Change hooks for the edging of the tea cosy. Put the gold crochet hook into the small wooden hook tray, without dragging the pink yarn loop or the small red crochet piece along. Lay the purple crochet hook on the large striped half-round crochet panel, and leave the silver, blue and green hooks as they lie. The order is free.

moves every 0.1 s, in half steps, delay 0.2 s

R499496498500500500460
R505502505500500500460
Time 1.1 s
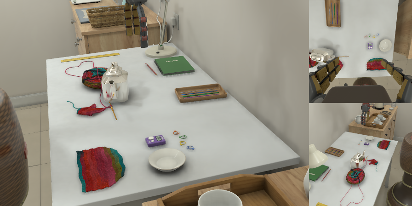C525 R484579532500600500527500404132e395462502

R514512518500500500460
R527528533500502500500
R541538551
R551548561502502499460
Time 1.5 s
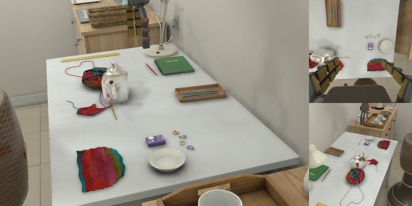C525 R487582536500600499526499403128e399464505

R556550569502504499460
R555552571502504499460
R555552571500504498460
R555554571500504498460
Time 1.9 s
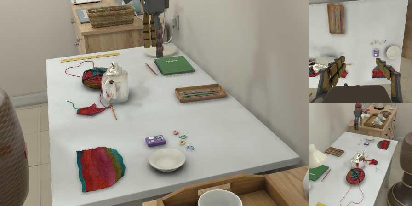C525 R499593551499600499524500403094e413475514

R557552571502504499460
R557554571502504499460
R557552571503504497460
R557554571503504497460
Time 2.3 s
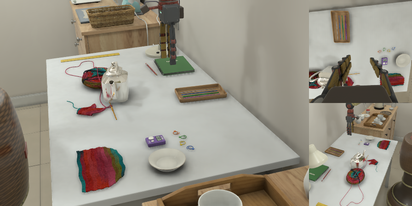C525 R511605566499600499521499402057e426489524

R557552571502504499461
R555556571
R554560568502504499500
R548564559
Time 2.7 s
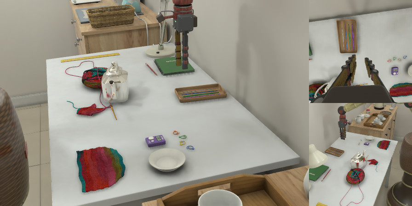C525 R524617581499600499518500402021e437509534

R538566546501502496500
R526558531
R513542515
R505524505
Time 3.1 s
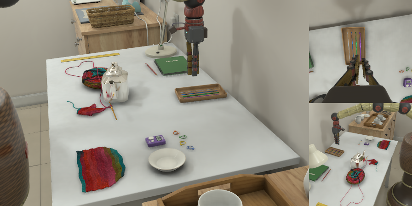C525 R533632592499600499517499401008e444531542

R500512500
R499504498
hold
hold
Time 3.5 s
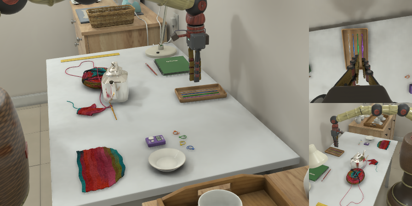C525 R533635593500600499517499401008e445536542

hold
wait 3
R495494495
R493492494
hold
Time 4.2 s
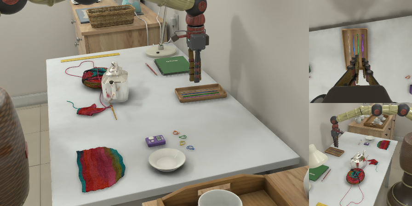C525 R533636593500600500517500401008e445535542

R495494495
hold
hold
hold
hold
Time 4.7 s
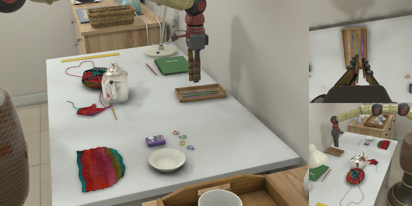C525 R533635592500600500517500401008e445534542

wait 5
R495508495
R492520492
R489532487502502500500
R489530487
R489530487
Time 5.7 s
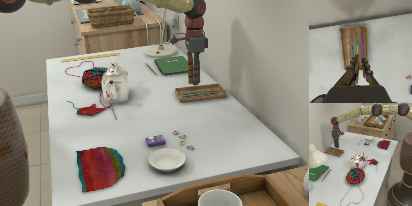C525 R532640591500600500516500401008e445535542

R490528489
R494524492
R495522495
R497518497
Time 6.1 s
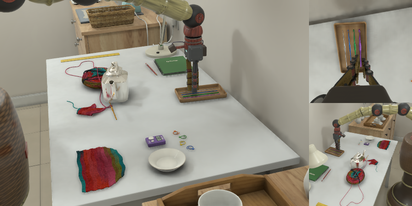C525 R530646590500600500516500401008e445537541

R497514497
R498510500
R499508498
R497506497
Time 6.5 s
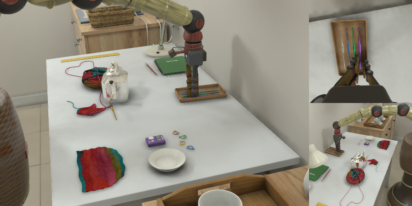C525 R530650590500600500516500401008e445539541

R499502498
hold
hold
R497496497
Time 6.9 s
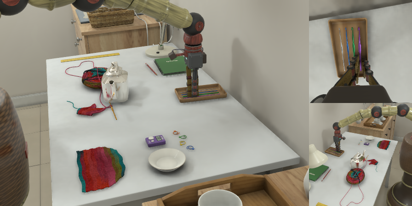C525 R530652590500600500516500401008e445541541

hold
hold
hold
hold
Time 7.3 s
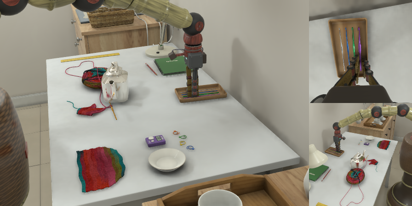C525 R530652590500600500516500401008e445541541

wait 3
R497498497
hold
R497496497
hold
hold
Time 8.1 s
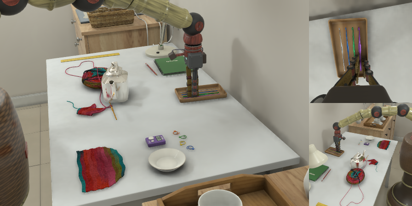C525 R530652590500600500516500401008e445541541

hold
hold
hold
R497496497500500500492
hold
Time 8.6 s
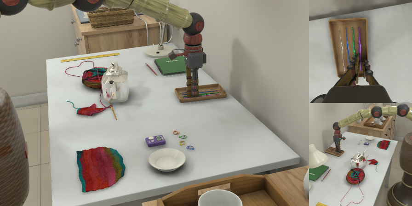C525 R530652590500600500516500401008e445541541

hold
hold
hold
hold
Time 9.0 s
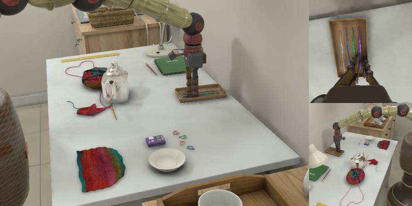C525 R530652590500600500516500401006e445541542

hold
hold
hold
hold
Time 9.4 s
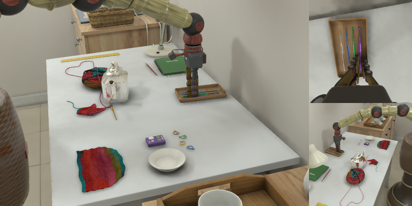C525 R530652590500600500516500401005e445541542

R499480498
R497462495
R496438493500498500500
R488426483500494500500
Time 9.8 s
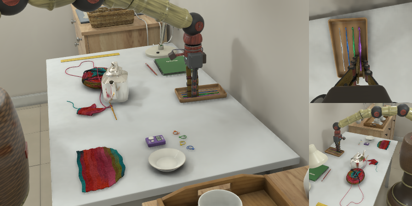C525 R530650590500600500516500401005e445538541

R473424459500484500500
R455436430500474500500
R441460410500468502500
R439480403500466502500
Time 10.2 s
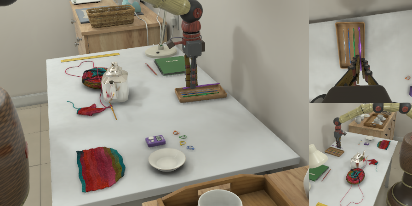C525 R527637584501600500524500403005e440519536

R437496403500466502500
R439498403498464501500
R437498403498462501500
R437496403498462501500
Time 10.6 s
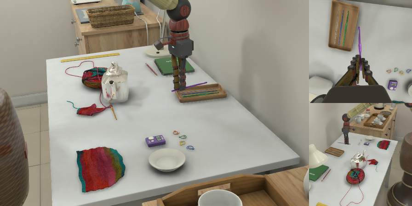C525 R512633562501600501550501413005e433502525

R439498403500462502500
R440496406500460500500
R440498408498460500500
R440496408498462500500
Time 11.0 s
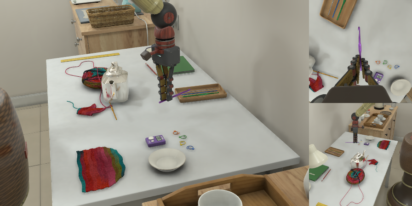C525 R501633545500600501569501428005e426492515

R442498408498462501500
R442498408498460501500
R442498406498460501500
R440496406500460500500
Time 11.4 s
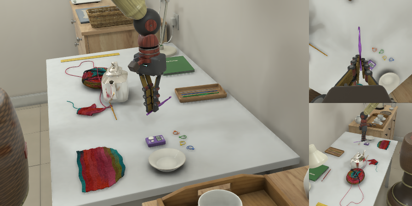C525 R487633524500600501589500454005e420485506

R439496403500462500500
R437498403498462501500
R439498403498462501500
R439498403498464501500
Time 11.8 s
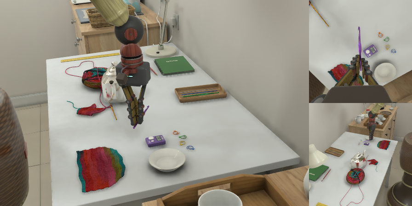C525 R476633506501600501597500477005e413479495

R439500403498466500500
R438504405498468500500
R441514410498470500500
R450522423498474501500
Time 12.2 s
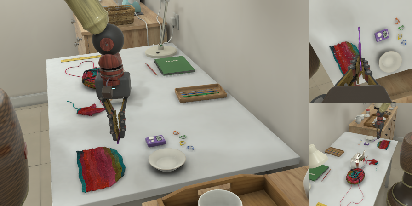C525 R463634486500600501600500503005e406475485

R465530447498484501500
R481530469
R493522486
R497512497
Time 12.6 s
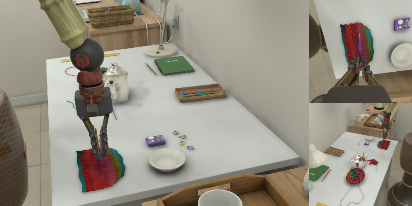C525 R454640472500600501598500518005e406477479

R496504501
hold
R498498500
hold
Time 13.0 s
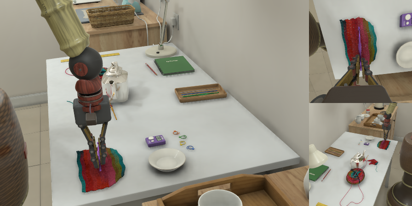C525 R453642471500600500598500518005e407479479

hold
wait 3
R500496502
R501498504
hold
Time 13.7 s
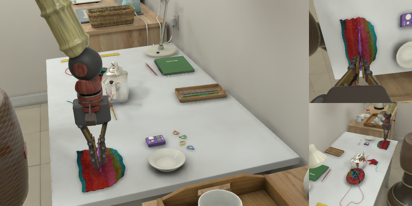C525 R454642472500600500598500518005e408479479

hold
hold
R495512505
R494528509
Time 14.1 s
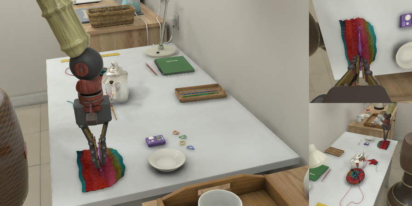C525 R454642472500600500598500518005e408479479

R495536511
R498532510
R496524507
R495514505500500498510
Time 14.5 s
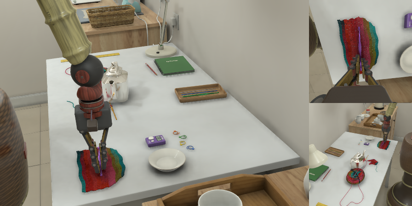C525 R453650474500600500598500518005e412483479

R497504503500500498504
hold
hold
hold
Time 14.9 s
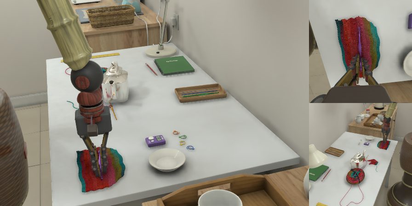C525 R453651475500600500598500518014e413485480

hold
hold
hold
hold
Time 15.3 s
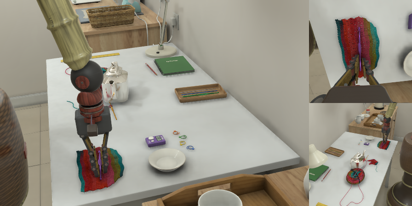C525 R453651475500600500598500518010e413485480

hold
R498482500
R498464501
R498440508500498500500
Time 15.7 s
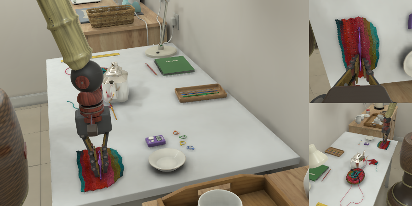C525 R453649475500600500598500518010e413484480

R498428518
R500424543500498500500
R499432572500496500500
R499456592
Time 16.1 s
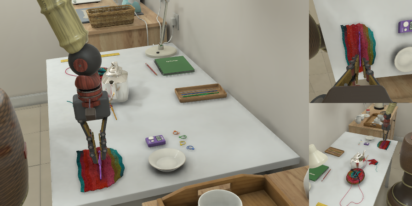C525 R453635481501600500598499520010e404475483

R502478603500496500500
R499494609501496502500
R501496609
R499498607502496500500
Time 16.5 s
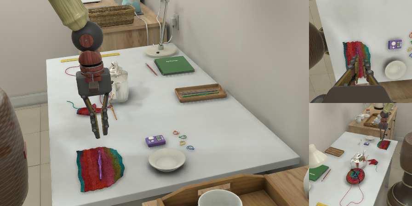C525 R453631499500600499598500522010e400472493

R499498607
R499498609504496501500
R499498609504496501500
R501500607502496500500
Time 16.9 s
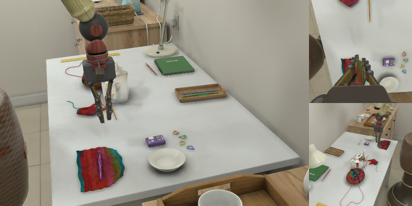C525 R454631525500600499597500525010e401473504

R501500607502496500500
R501502607
R500508603504496501500
R499520590
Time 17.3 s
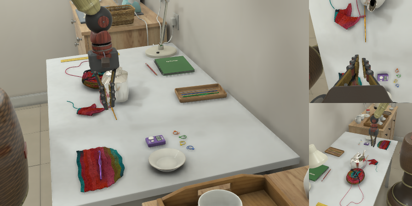C525 R454632547500600499596500527010e402476516

R501530574
R499532547502500499500
R498528524
R499520506
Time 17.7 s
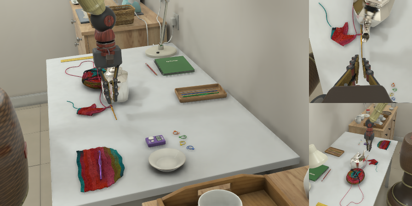C525 R455637560500600499596500528010e405482526

R500510500
hold
R498500500
hold
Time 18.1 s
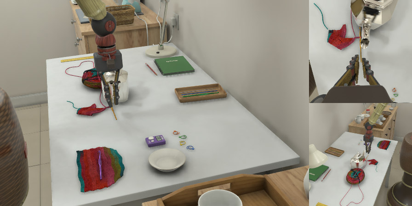C525 R455640561500600500596500528010e406484527

hold
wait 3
R501496496
hold
R499496496
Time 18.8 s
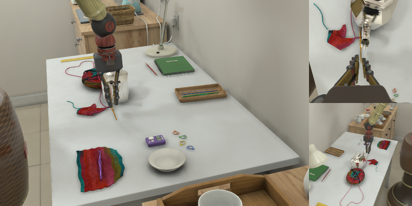C525 R455641561500600500596500528010e406484527

hold
hold
Re520498511
Re520498511
hold
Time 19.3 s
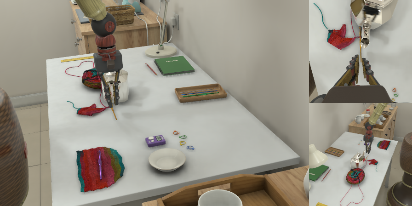C525 R455641561500600500596500528010e407483527

R498504500
R497516503
R499530506
R500542508
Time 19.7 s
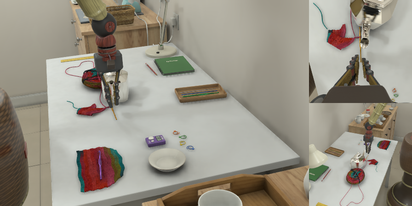C525 R455642562500600500596500528010e408484529

R499542504
R498532501
R498518500
R499512498
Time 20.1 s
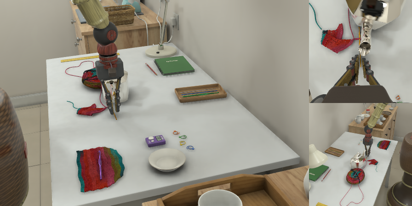C525 R455650563500600500596500528010e412490532

R499508498
hold
hold
R499502498
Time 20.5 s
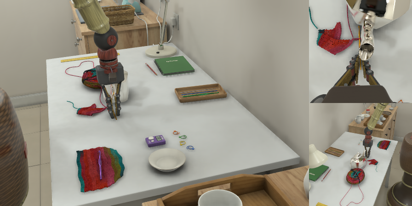C525 R455653563500600500596500528010e413492533

R499500498500500500495
R499500498500500500495
R499500498500500500495
hold
hold
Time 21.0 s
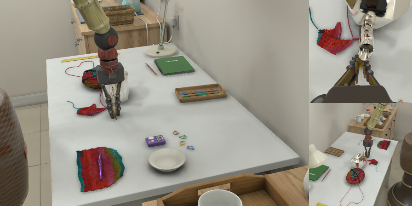C525 R455653563500600500596500528007e413492533

R499498498500500500494
hold
hold
hold
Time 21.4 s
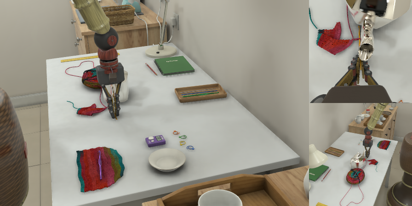C525 R455653563500600500596500528003e413492533

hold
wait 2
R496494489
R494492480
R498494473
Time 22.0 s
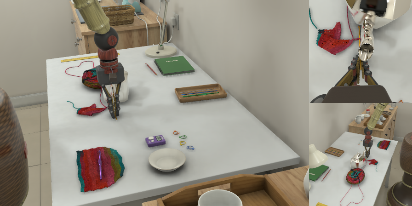C525 R455653563500600500596500528003e413492532

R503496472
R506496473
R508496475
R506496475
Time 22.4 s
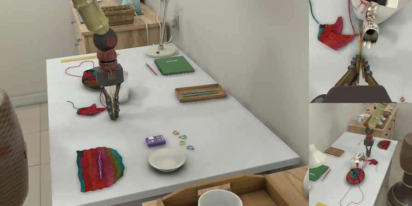C525 R455652557500600500596500528004e413490529

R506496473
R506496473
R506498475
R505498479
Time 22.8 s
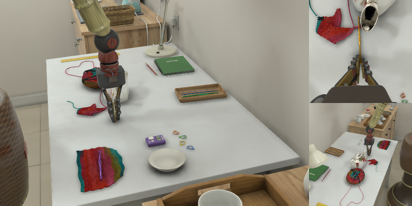C525 R457652553500600500596500528004e415490526

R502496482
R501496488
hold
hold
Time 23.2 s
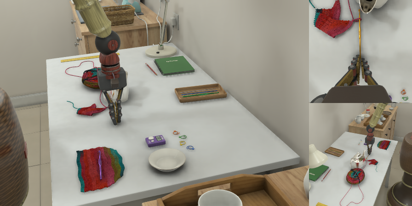C525 R458652549500600500596500528000e415490524

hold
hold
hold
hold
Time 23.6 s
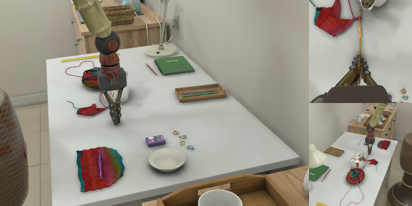C525 R458652549500600500596500528000e415490524

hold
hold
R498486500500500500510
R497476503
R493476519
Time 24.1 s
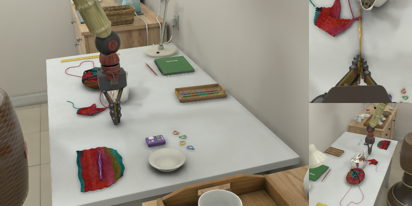C525 R458652549500600500596500528000e415489524

R487486536500502500500
R487494546
R488500542502502500500
R491508529502502500500
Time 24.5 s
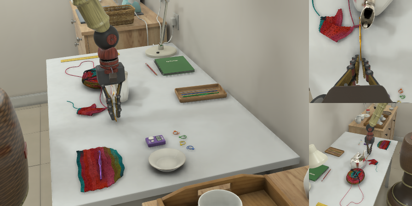C525 R456649555500600499596500527010e412488528

R495514511
R498514501
R500510500
R499504498
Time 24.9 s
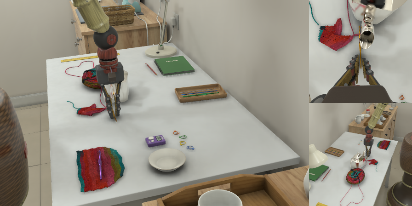C525 R455652560500600500596500526010e413490530

R499500498
hold
hold
R499498498500500500495
R499498498500500500495
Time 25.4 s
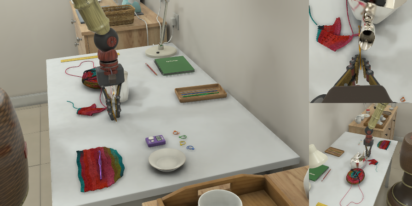C525 R455653560500600500596500526010e413491531

R499498498500500500495
hold
R499498498500500500493
hold
hold
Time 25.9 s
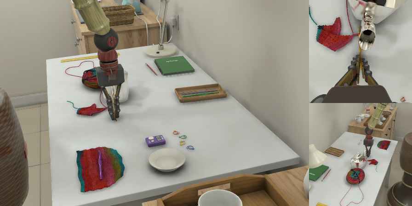C525 R455653560500600500596500526004e413491531

hold
hold
hold
R496494489
R496494481
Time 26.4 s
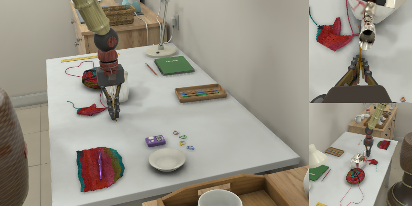C525 R455653559500600500596500526003e413491531

R500494475
R504496474
R506496475
R504496474
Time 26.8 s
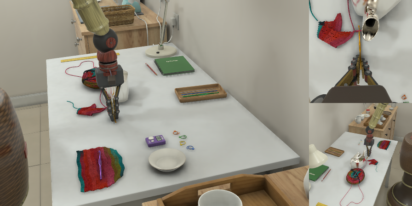C525 R455652555500600500596500526003e414490528

R504496474
R506496475
R505496479
R504496482
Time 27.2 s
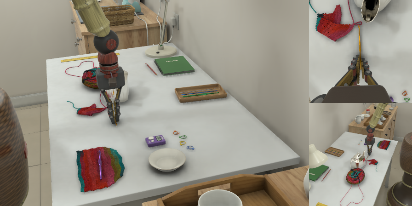C525 R456652550500600500596500526003e415490525

R501498488
hold
hold
hold
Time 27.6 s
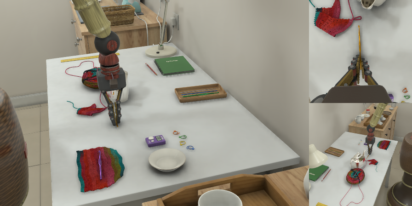C525 R457652548500600500596500526003e415489524

R500480490
R505460481
R514434475
R526422475500502500500
R545430492500512500500
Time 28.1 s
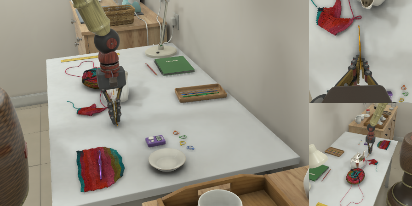C525 R458645545500600500596500526003e413484520

R560452514500524502500
R566476532500532502500
R565488538500538502500
R557494536500540500500
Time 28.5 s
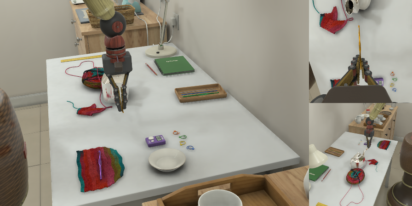C525 R470635547499600500599501512003e414482519

R553494535500538500500
R551494535500538500500
R549496534500538500500
R548498532500538500500
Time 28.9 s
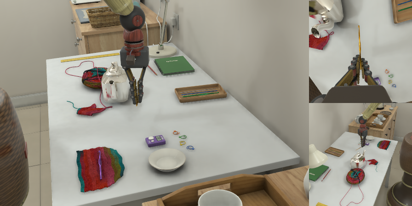C525 R482635555498600499599502483003e420487523

R548498532500538500500
R548496532500540500500
R546494531500540500500
R544494531500538500500
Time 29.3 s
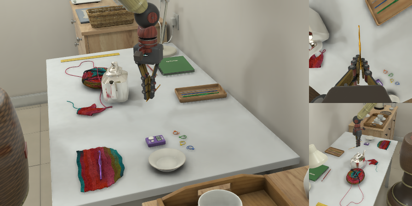C525 R491635561497600499592502460003e426493527

R546496531500538500500
R546498529498538501500
R548496530498538501500
R548496532500538500500
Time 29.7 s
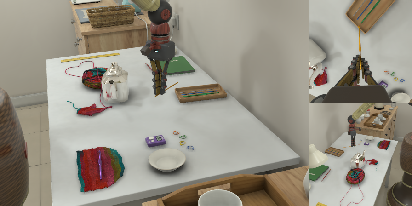C525 R503635569496600499574503433003e431501531

R548496532500540500500
R548496532498540500500
R551496535498538500500
R553498537498538500500
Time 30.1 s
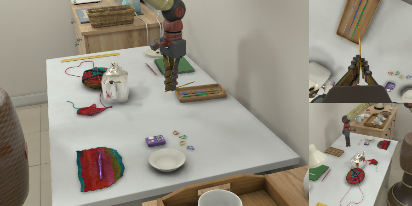C525 R512635576494600499555502416003e437510534

R555498538500538500500
R559502539500538500500
R559506539498534500500
R546512531498522500500
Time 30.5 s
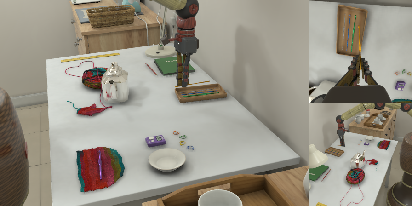C525 R524635584493600499530501404003e444525539

R530514521500510498500
R514510510
R504504501
R497500497
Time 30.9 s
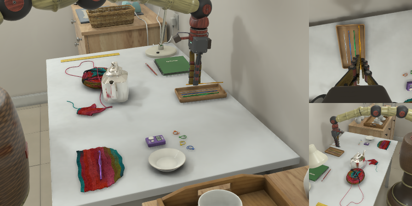C525 R533638590493600498516500401003e448542542

R495500497
hold
hold
hold
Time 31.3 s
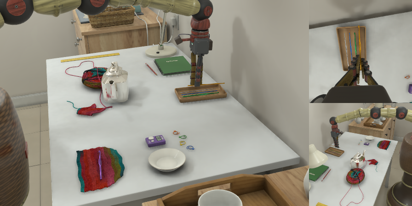C525 R534640591493600499516500401003e448544542

hold
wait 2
R493496494
R491494494
R491494494
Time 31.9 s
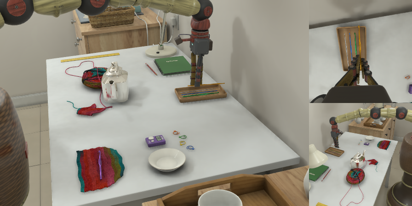C525 R534640591493600499516500401003e448543542

hold
hold
hold
R493504496
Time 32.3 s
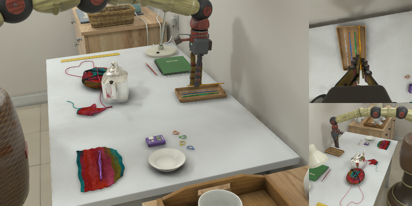C525 R533639590494600499516500401003e448542542

R487512495
R483518494
R483518494
R483518494
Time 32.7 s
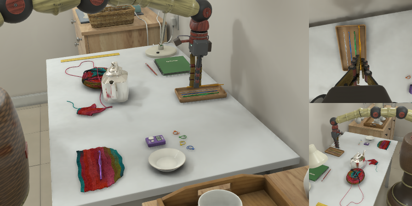C525 R532642590493600499516500401003e448541542

R485518494
R491516496
R495516497
R495516497
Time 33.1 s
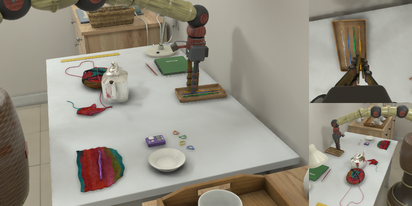C525 R530647590494600499516500401003e447541542

R497510497
R495506497
R497504497500500500510
R497500497500500500503
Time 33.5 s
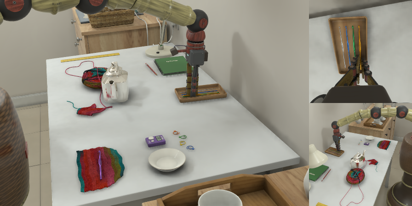C525 R529650590493600499516500401003e447543542

hold
hold
hold
hold
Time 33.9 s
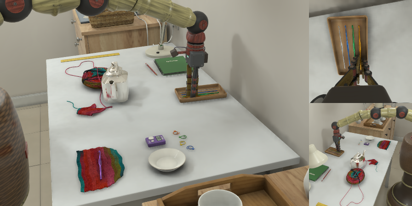C525 R529651590493600499516500401003e447544542

hold
hold
hold
hold
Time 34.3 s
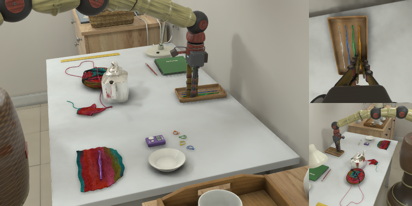C525 R529651590493600499516500401008e447544542

hold
R497484497
R497468495500500500540
R499448496500500500540e502502500
R497432495502500500540
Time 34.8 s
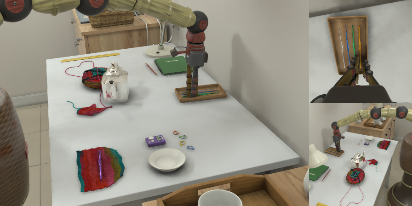C525 R529649590493600499516500401008e447542542

R490414491502500500540
R479402485500500500540
R462408477500500500540
R447420471500500500540
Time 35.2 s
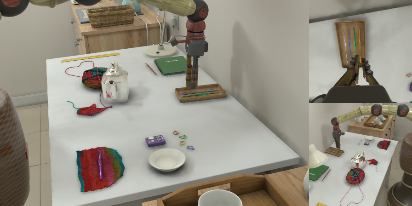C525 R529635589493600499516501401012e444528540

R444434468500500502536
R447446471
R460464476
R473476483
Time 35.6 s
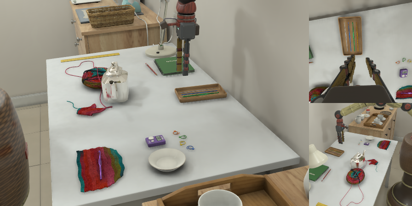C525 R519620583494600500516501401046e436507535

R486488490
hold
hold
hold
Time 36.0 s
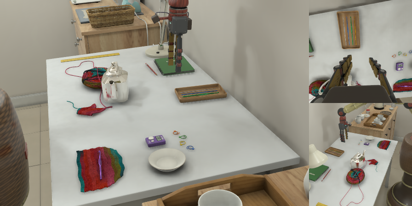C525 R514616581493600499516500401060e434503534

R497494497
hold
hold
hold
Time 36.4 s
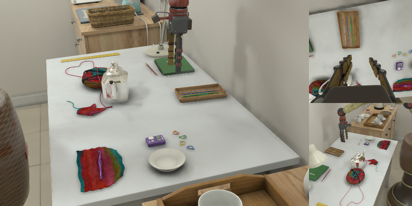C525 R514616581493600499516500401060e434503534

hold
hold
hold
hold
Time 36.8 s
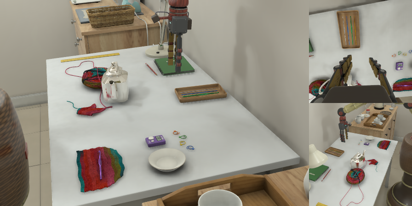C525 R514616581493600499516500401060e434503534

hold
hold
hold
hold
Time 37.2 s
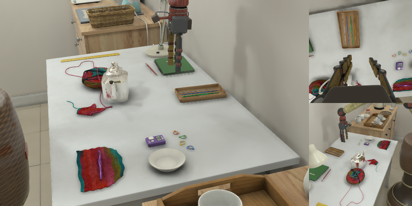C525 R514616581493600499516500401060e434503534

done
